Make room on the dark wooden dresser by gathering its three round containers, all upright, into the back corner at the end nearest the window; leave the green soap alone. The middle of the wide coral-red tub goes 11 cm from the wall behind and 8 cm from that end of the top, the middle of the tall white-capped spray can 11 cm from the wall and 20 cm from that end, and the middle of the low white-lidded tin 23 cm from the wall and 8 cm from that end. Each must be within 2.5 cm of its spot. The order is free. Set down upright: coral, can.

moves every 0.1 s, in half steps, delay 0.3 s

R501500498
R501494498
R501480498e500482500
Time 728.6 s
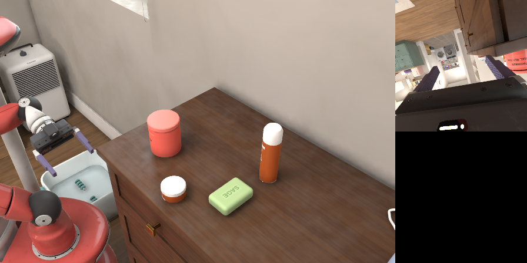C539 R405693456567534434571493570110e294693450

R503464499e500464500
R503452499e500454500
R501450498e500456500
R501456498e500458500
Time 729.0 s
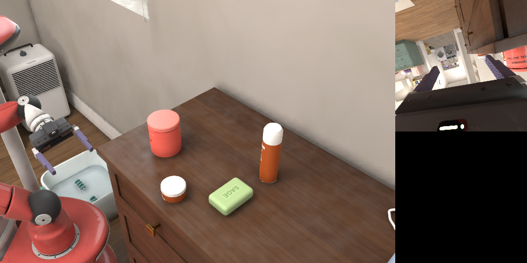C539 R405690456567534434571494570110e294692450

R501470498e498462499
Re498478499
hold
hold
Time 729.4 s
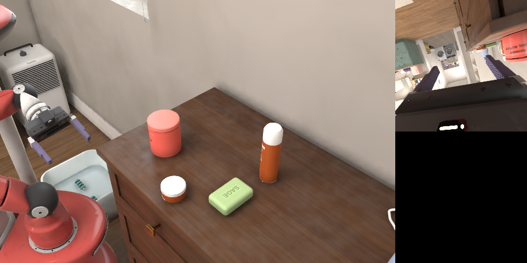C539 R405680456567534434571493570110e294683450

hold
hold
R509492505507504497474
R516480517514508492500
R529466532525514487500
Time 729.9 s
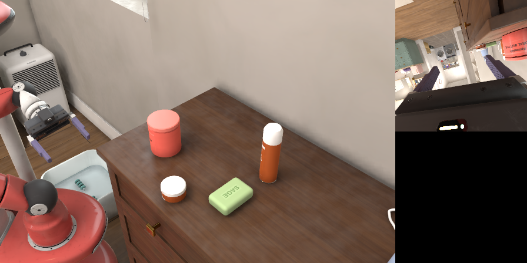C539 R405679456567534434571494570110e294680450

R540454541534520483500
R555444548543526480500
R564438549548528476500
R574438548549530474500
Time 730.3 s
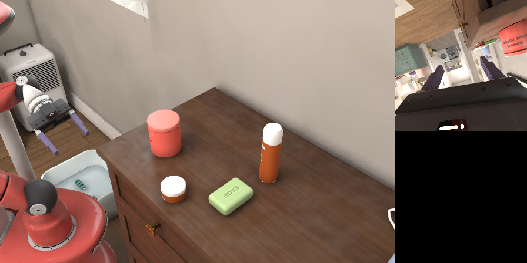C539 R407676459565537434574483565084e297675455

R580440542550530472500
R588444533549528474500
R592446526550528472500
R595450517549528474500
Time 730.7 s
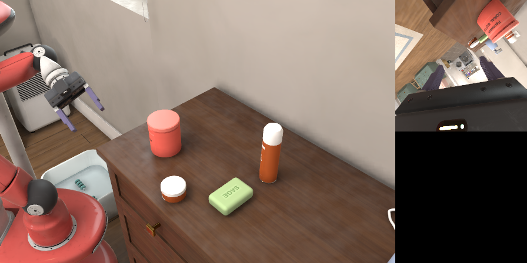C539 R420663470559548436580454539084e313662468

R600454510549530474500
R604460499549530474500
R606464493550528472500
R605468483550528472500
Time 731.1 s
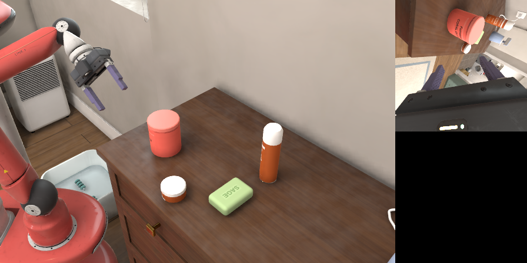C539 R438652477556560443573432501084e334653475

R604472477550528472500
R606478469549530474500
R605480464549530474500
R602486457547528473500
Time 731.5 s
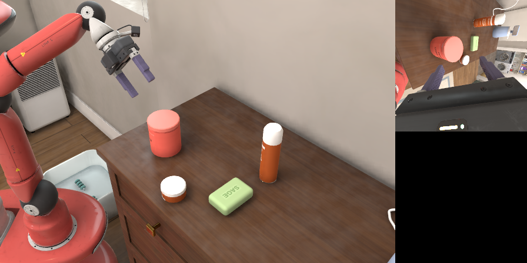C539 R459645476557568454556427461084e356649474

R597488450548528471500
R592490442550530472500
R590492438550530472500
R587496432548530471500
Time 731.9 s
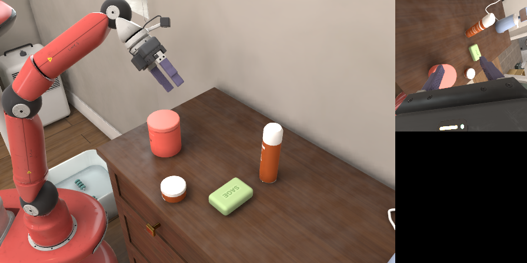C539 R481641469561572467532440427084e377650471

R580498427547528473500
R569500427544526475500
R555502433540522478500
R537500448529518483500
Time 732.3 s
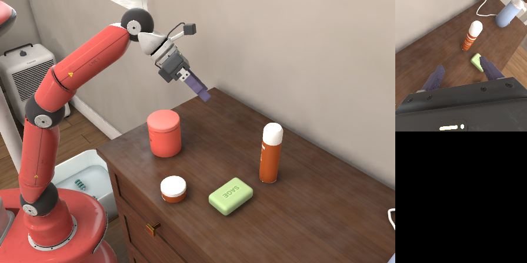C539 R501640457568570478504467406084e393654465

R523500463519512488500
R512500481510506495500
R503500492504502498500
hold
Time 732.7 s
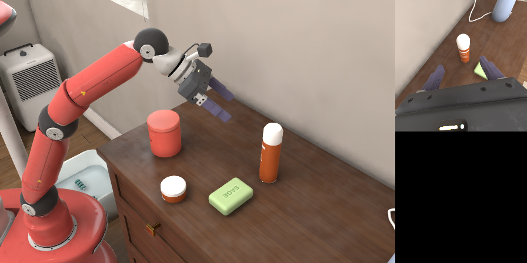C539 R513640444575564485485495401084e402658459

hold
hold
hold
R496498500
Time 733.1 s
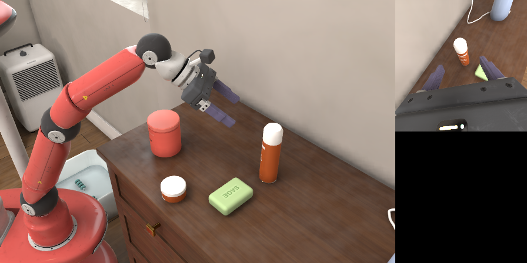C539 R515641441577563486482500402084e403659458

hold
hold
hold
R507508497
R516520493
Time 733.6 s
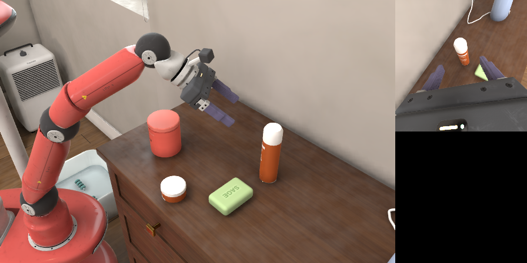C539 R515640442577563486482500402084e402658458

R532536489
R542546489
R551556487
R553560486
R555560487
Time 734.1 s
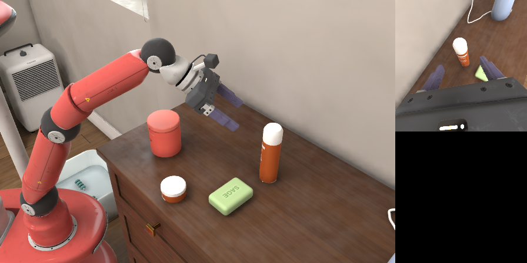C539 R518644441577563486482500402084e403659457

R554560489
R549552490
R539544491
R529532492
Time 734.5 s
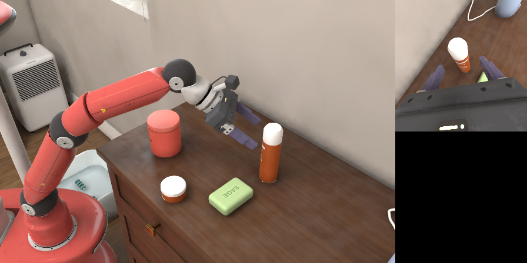C539 R530657438576563486482500402084e409662455

R520524494
R515514495
R509510496
hold
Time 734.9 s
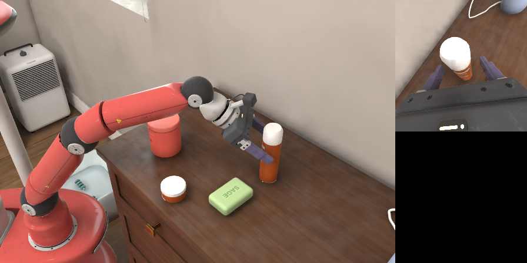C539 R538667437576563486482500402084e415666454

hold
hold
R497498501500500500460
R498498499500500500460
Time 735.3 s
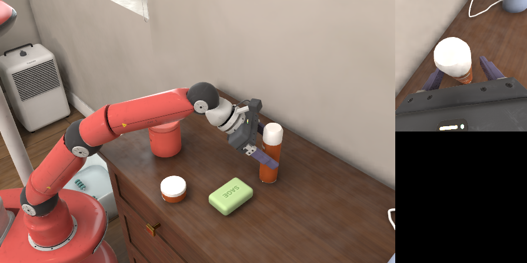C539 R541669436576563486482500402084e417668454

R498498499500500500460
R498498499500500500469
hold
hold
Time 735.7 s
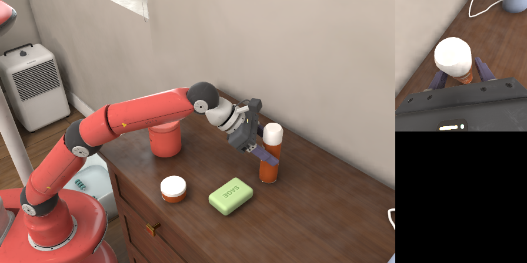C539 R541669436576563486482500402056e417668454

R497494501
R496486500
R490474501
R482466503
R477466502
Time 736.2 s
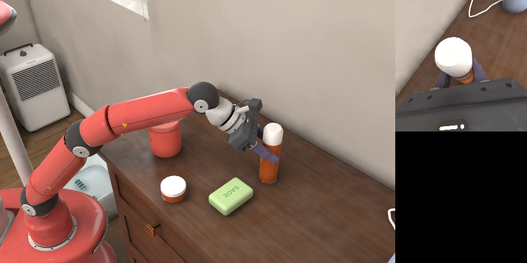C539 R541669436576563486482500402045e417668454

R477472502
R485484502
hold
hold
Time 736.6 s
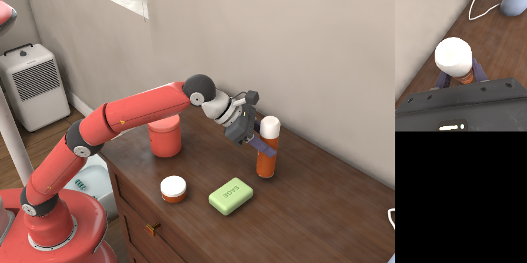C539 R539664437576563486482500402045e417668454

R497498498
hold
R496496507501498498500
R494496522
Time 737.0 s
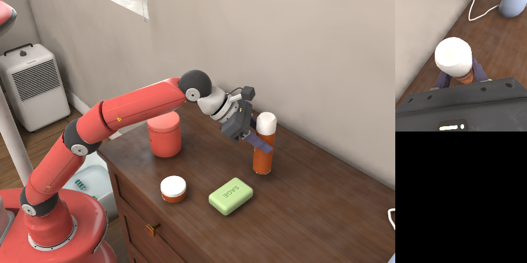C539 R537662437576563486482500402045e416667455

R488492546500494500500
R483488574500488500500
R480490593500482500500
R476492607500480500500
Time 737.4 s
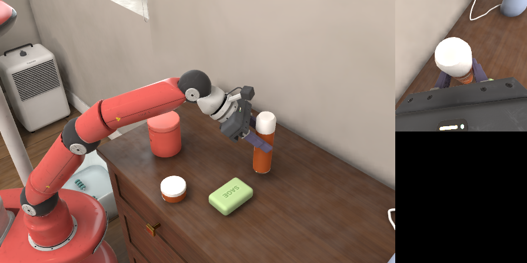C539 R537662439577563487483500401045e415666455

R475494616500480500500e468480520
R474498618500478500500e471484520
R475504616500478500500e476486520
R475510616500478500500
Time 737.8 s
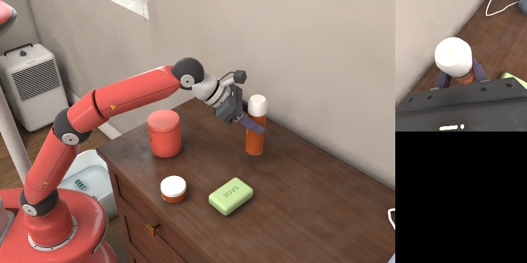C539 R533660457578563495494500400045e408661460

R477516606500482500500
R480522586502484501500
R484524560502490501500
R488524538501494498500
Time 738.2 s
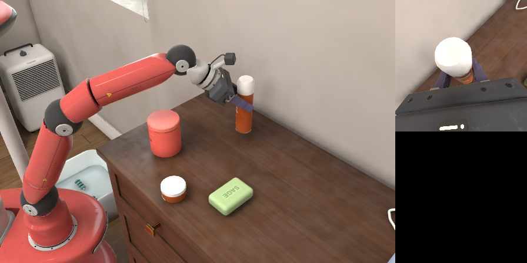C539 R528661481578563507509499400045e402658464

R494522522
R495518509
R496512502
hold
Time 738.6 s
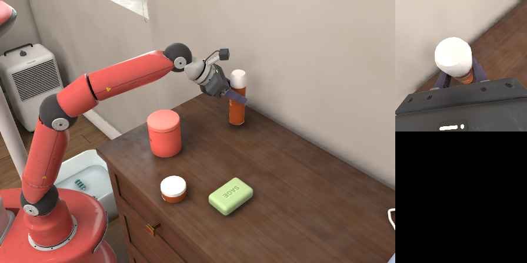C539 R525667496577563513517500401045e399656467

hold
R499502497501500503500
hold
hold
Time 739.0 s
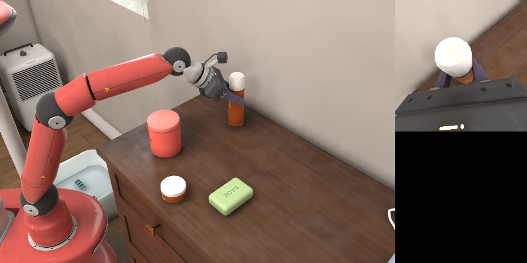C539 R524669497577562513517500401045e397655467

hold
R498498499
hold
hold
hold
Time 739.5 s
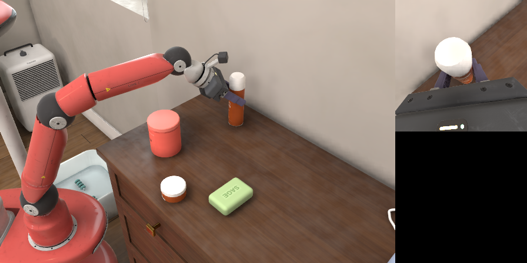C539 R524669497577563513517500401045e398656467

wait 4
R498498499500500500531
hold
hold
hold
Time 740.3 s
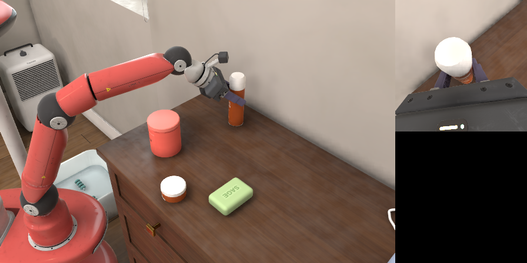C539 R524669497577563513517500401046e398656467

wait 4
R498496496
hold
hold
hold
R489490495501500498534
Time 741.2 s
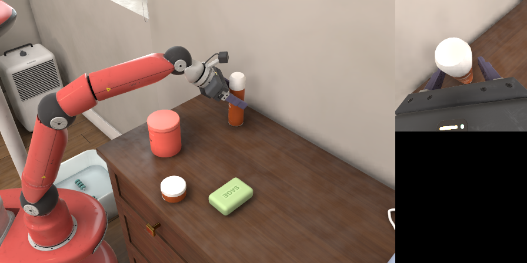C539 R524669497577563513517500401076e398656467

R478480494
R463460491
R451448491
R436432489501502503500
R427428485499502506500
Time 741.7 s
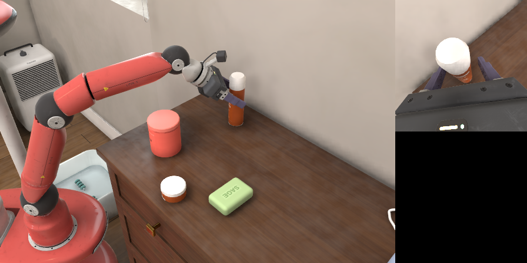C539 R523667497577562513517500401076e396655467

R421432479499504513500
R416446472498508518500
R411470461499510521500
R406494451499510521500
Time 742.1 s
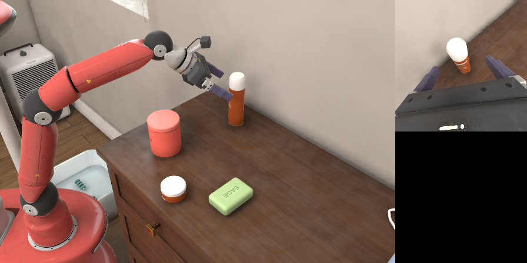C539 R511655494576564512516500401110e388652468

R404510443499510521500
R403516440498510522500
R406522439498508522500
R409528441498508522500
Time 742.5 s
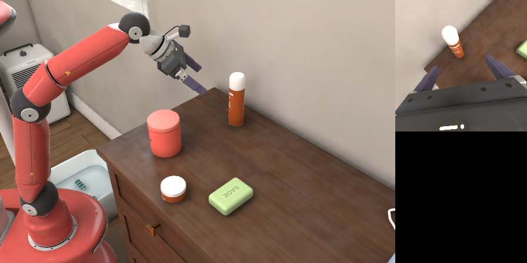C539 R493648487568573508510501401110e380650469

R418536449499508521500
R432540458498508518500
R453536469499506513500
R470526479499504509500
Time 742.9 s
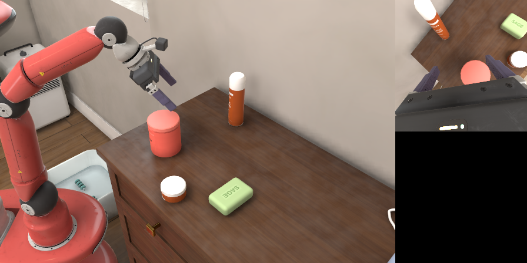C539 R474653475557582503504501400110e366648471

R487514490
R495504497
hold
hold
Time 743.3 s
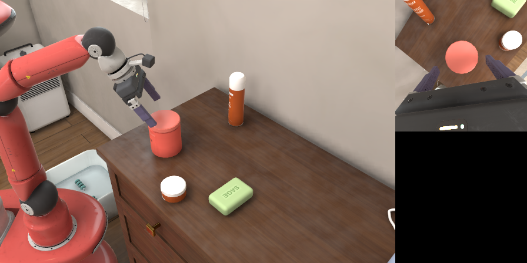C539 R464660469549587500500500400110e358649474

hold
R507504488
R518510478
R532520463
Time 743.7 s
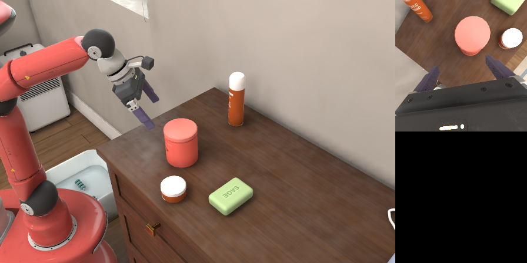C539 R463660468548588500500500400110e358649474

R545528455
R551538456
R552544466
R543548480
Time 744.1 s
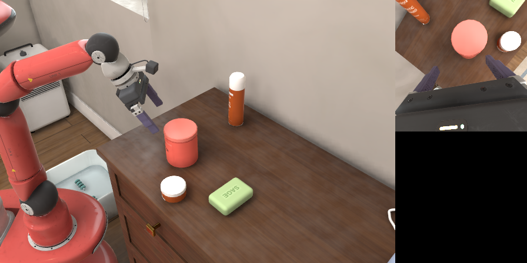C539 R467663465548588500500500400110e361648473

R536546492
R527538498
R519528500
R513518498
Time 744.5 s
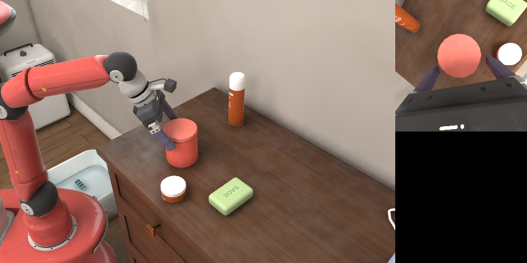C539 R477672458548588500500500400110e368649469

R508512498
R503506499
R500500500
hold
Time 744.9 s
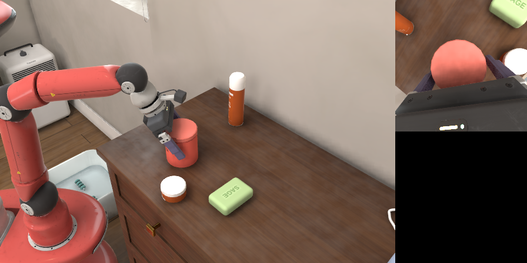C539 R482678458548588500500500400110e370649468

R498498499500500500466
hold
hold
hold
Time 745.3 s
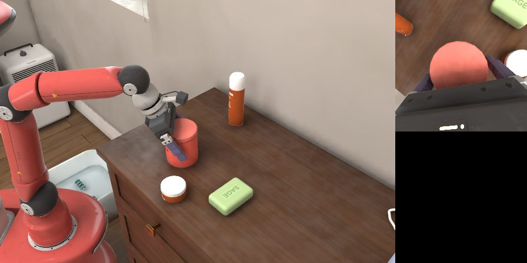C539 R483679458548588500500500400110e371649468

hold
hold
hold
R499490497
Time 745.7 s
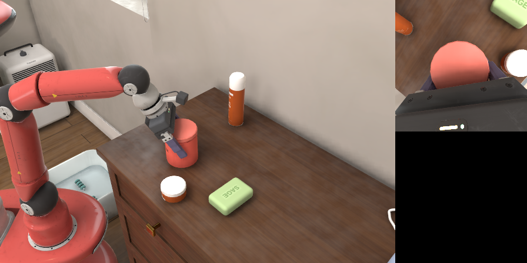C539 R483679458548588500500500400089e371649468

R499482497
R497470498
R496464500
R497464498
R498472499
R497484498
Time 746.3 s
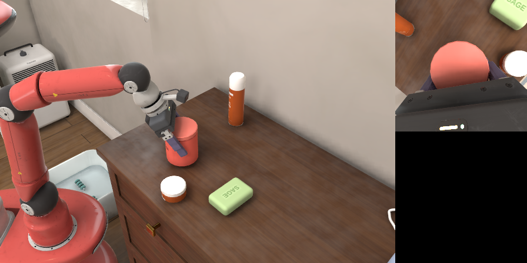C539 R483677458548588500500500400089e372649468

hold
hold
R503492511501498498500
R508490526501496498500
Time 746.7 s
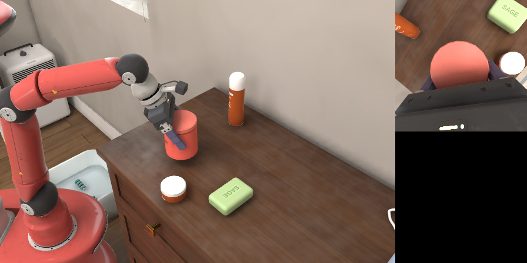C539 R483672458548588500500500400089e373649467

R514490549500492500500
R520490566500490500500
R526490587500486500500
R530490596501482498500
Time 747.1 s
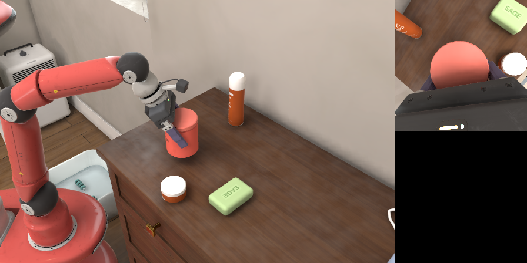C539 R484671460548588501501500400089e374649467

R531492602501480498500
R531496602501482498500
R531500602500482500500
R531502602501482498500
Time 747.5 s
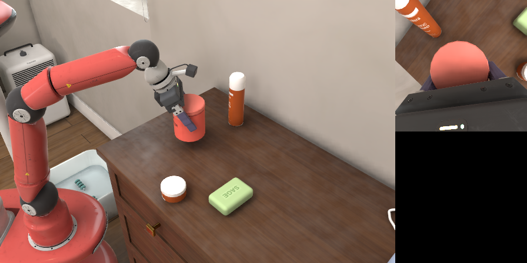C539 R489670477548588505510500401089e380650467

R529508598501482498500
R525512593501482498500
R522518575500486500500
R516520557500492500500
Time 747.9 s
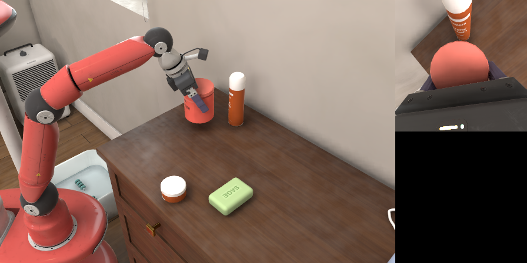C539 R496671499547588511523500403089e391653470

R510520537
R503518521501498498500
R500514507
R498510503
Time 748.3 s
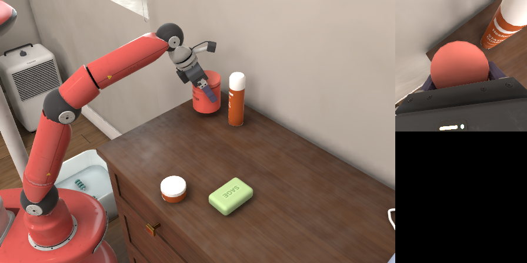C539 R501675515545588515533500405089e400657474

hold
hold
hold
R498500499500500500522
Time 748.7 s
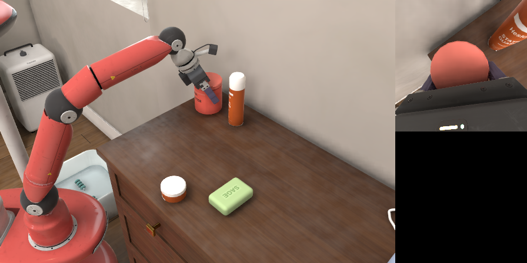C539 R502679518546588516533500406089e400657475

hold
hold
R499500497
hold
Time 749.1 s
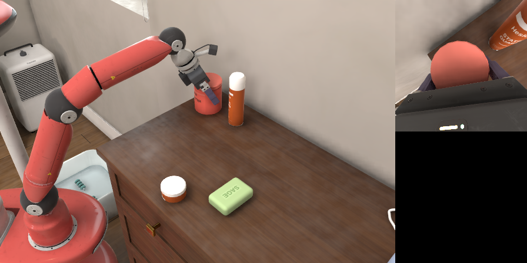C539 R502679519545588516533500406104e400657475

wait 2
R493484496
R485468493
R474442489
R465426485
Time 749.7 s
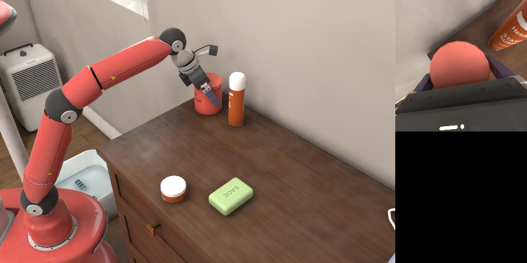C539 R502679518545588516533500406110e401657475

R449420473
R434424459500500500484
R420440443500502500500
R414460433500506500500
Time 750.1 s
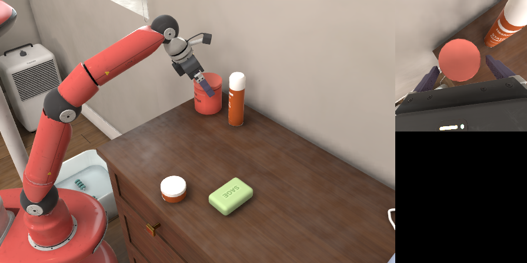C539 R497667516545588516534500406110e400657475

R420478420500514500500
R430488407500520500500
R447498396501524503500
R463502388499528502500
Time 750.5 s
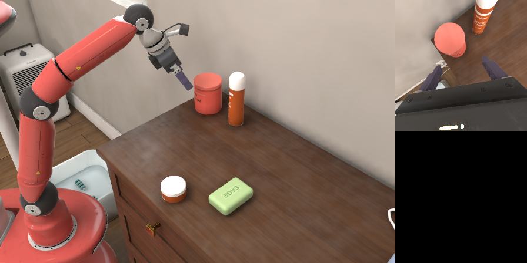C539 R481657504546587515531500405094e386652472

R483508383499528502500
R494510381500528500500
R504514380500530500500
R510520381500530500500
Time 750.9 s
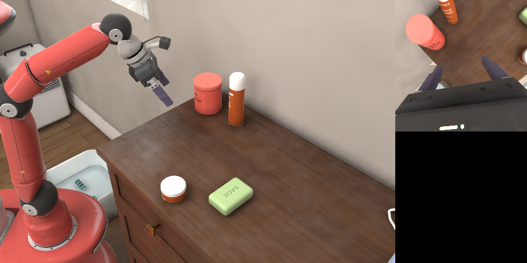C539 R471656483548588506513500401094e370649471

R513526384499528502500
R512532385499528502500
R507538389500530500500
R504544392500530500500
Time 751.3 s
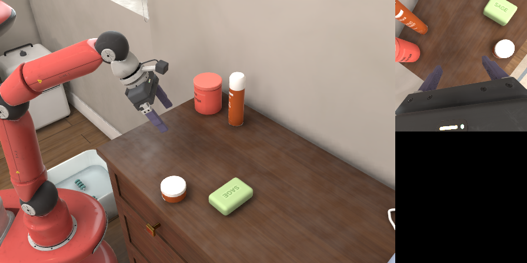C539 R473660459548588497493500400094e368649469

R497548402498526499500
R493546416498522499500
R490536440500514500500
R491526461500508500500
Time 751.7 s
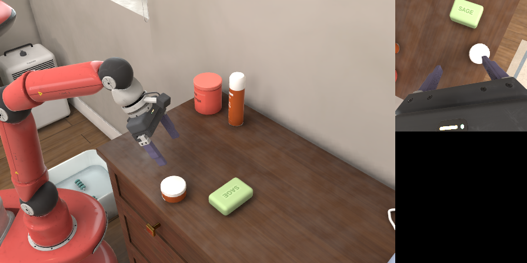C539 R475669436545588487473500404094e370649467

R494514482
hold
R498498499
hold
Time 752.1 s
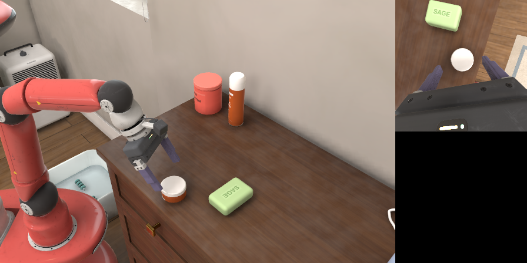C539 R474676425544588483464500407094e370649466

R498500499500502500500
R501510498
R507522497
R511536493
R514544492
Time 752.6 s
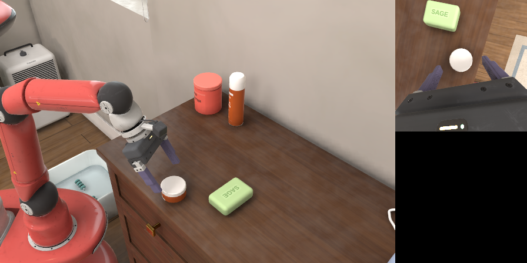C539 R474677425544588482463500407094e370649466

R513540494
R510530495
R505520496
R504514498
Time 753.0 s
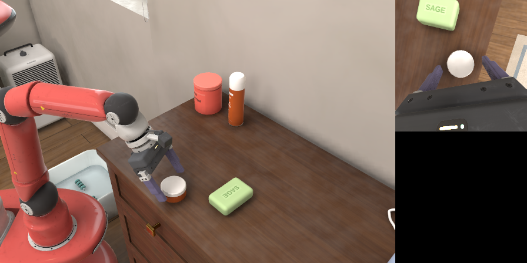C539 R477684424544588482463500407094e371649465

R501508498
hold
hold
R498498499500500500460
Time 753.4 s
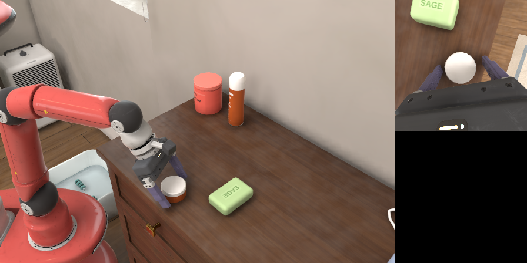C539 R478689423544588482463500407094e372649465

R498498499500500500460
R498498499500500500460
hold
hold
hold
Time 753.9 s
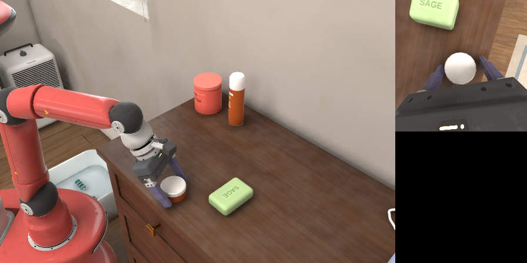C539 R478689423544588482463500407076e372649465

hold
R498492499
R498482499
R498472499
R497468501
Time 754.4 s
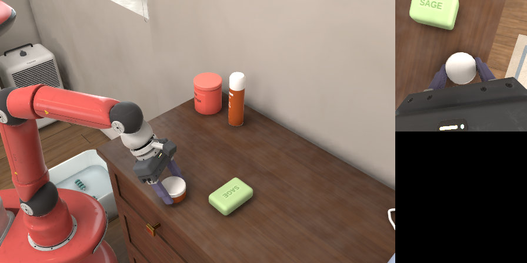C539 R478689423544588482463500407063e372649465

R497470501
R498476499
R498486499
hold
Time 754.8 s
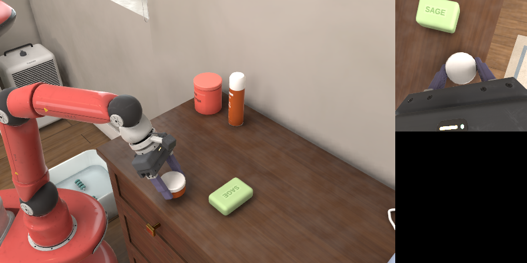C539 R478683423544588482463500407063e373649465

hold
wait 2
R500496512500496500500
R501494529500494500500
R501492555500488500500
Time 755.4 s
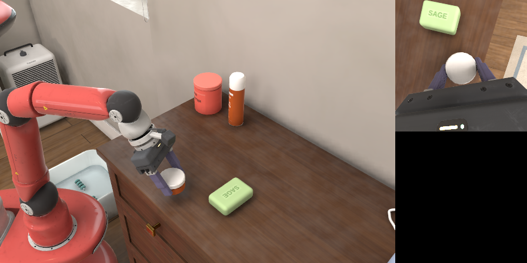C539 R478681423544588482463500407063e373649464

R501492574501482498500
R503492591501476498500
R504494604500474500500
R503496610500472500500
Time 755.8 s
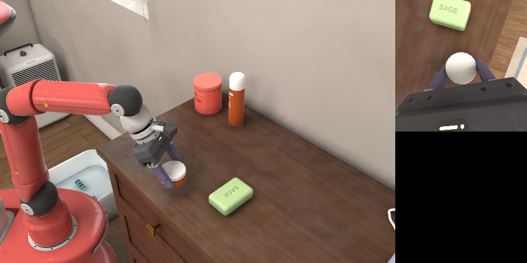C539 R479680431545588485469500405063e372649465

R503498610500472500500
R503498610500472500500
R503500610500472500500
R501504609502470501500
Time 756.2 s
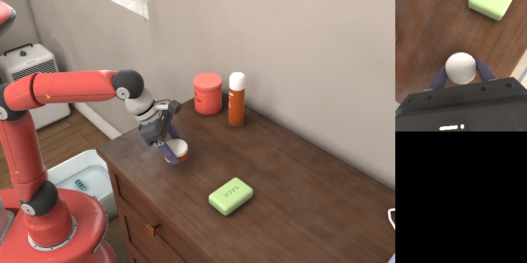C539 R479680452547588494487500401063e368649468

R501506609503470499500
R503510605503472499500
R502514600500476500500
R499518582500482500500
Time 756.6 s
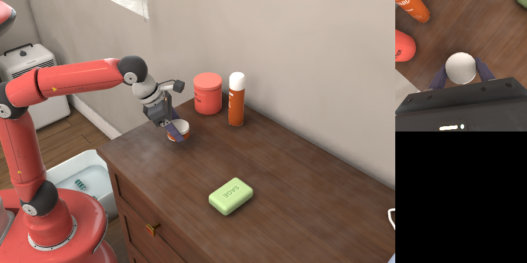C539 R480680475547588503508500400063e367649470

R499520563501488498500
R499520539
R500522523500498500500
R500518512
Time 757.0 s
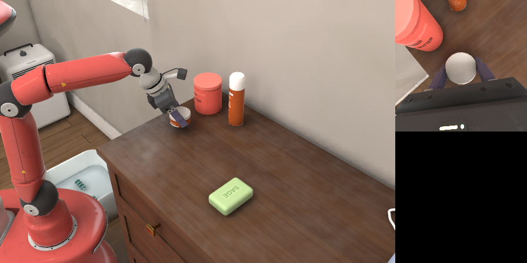C539 R480684495546588511523500403063e369649471

R498514503
R498506499
hold
hold
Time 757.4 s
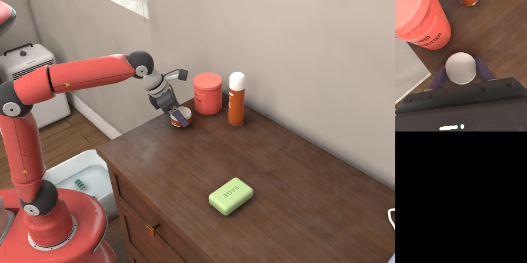C539 R481688500546588511525500403063e370649472

R499502497500500500525
hold
hold
R498496499
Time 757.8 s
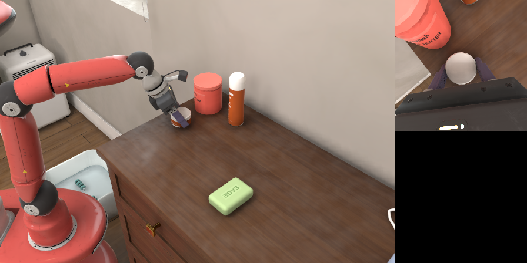C539 R480689500546588512525500403063e370649472

hold
hold
R495492497
R490482496
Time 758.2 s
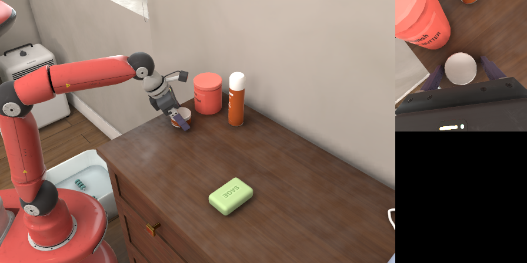C539 R481689500546588511525500403088e370649472

R481464493
R470446491
R456428487
R443418486
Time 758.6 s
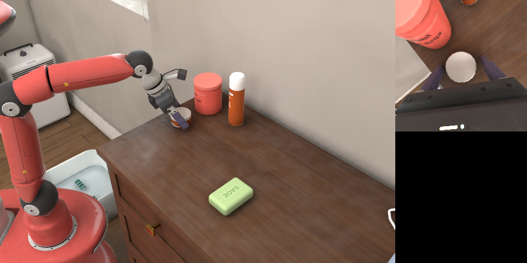C539 R479687499546588511525500403088e369649472

R440422484e461500514
R443430486
R454446488
R466462491
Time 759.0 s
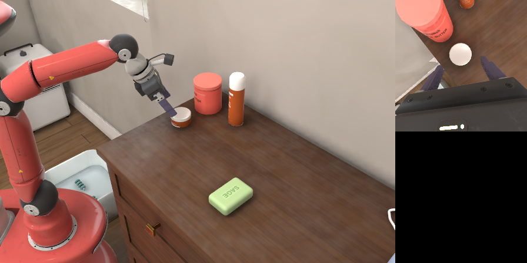C539 R470672497546588512525500403088e363648472

R479478492
hold
R497498498
hold
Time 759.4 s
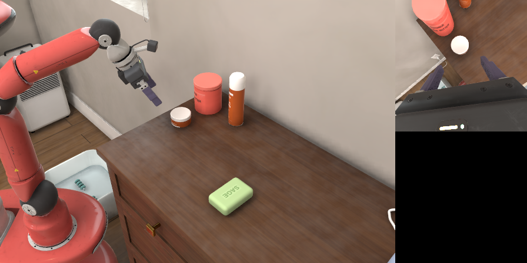C539 R461662495546588511525500403088e358649474

hold
hold
hold
hold
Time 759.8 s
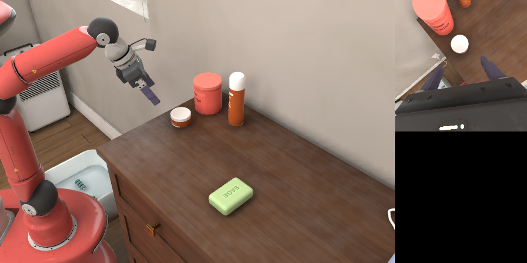C539 R461662495546588511525500403088e357649474

hold
hold
hold
hold
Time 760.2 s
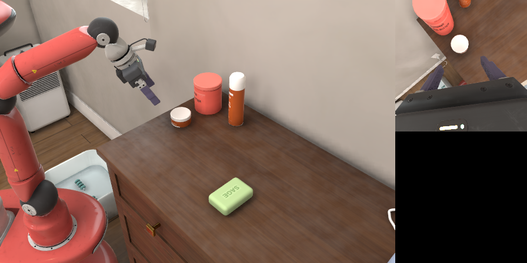C539 R461662495546588511525500403088e357649474

done
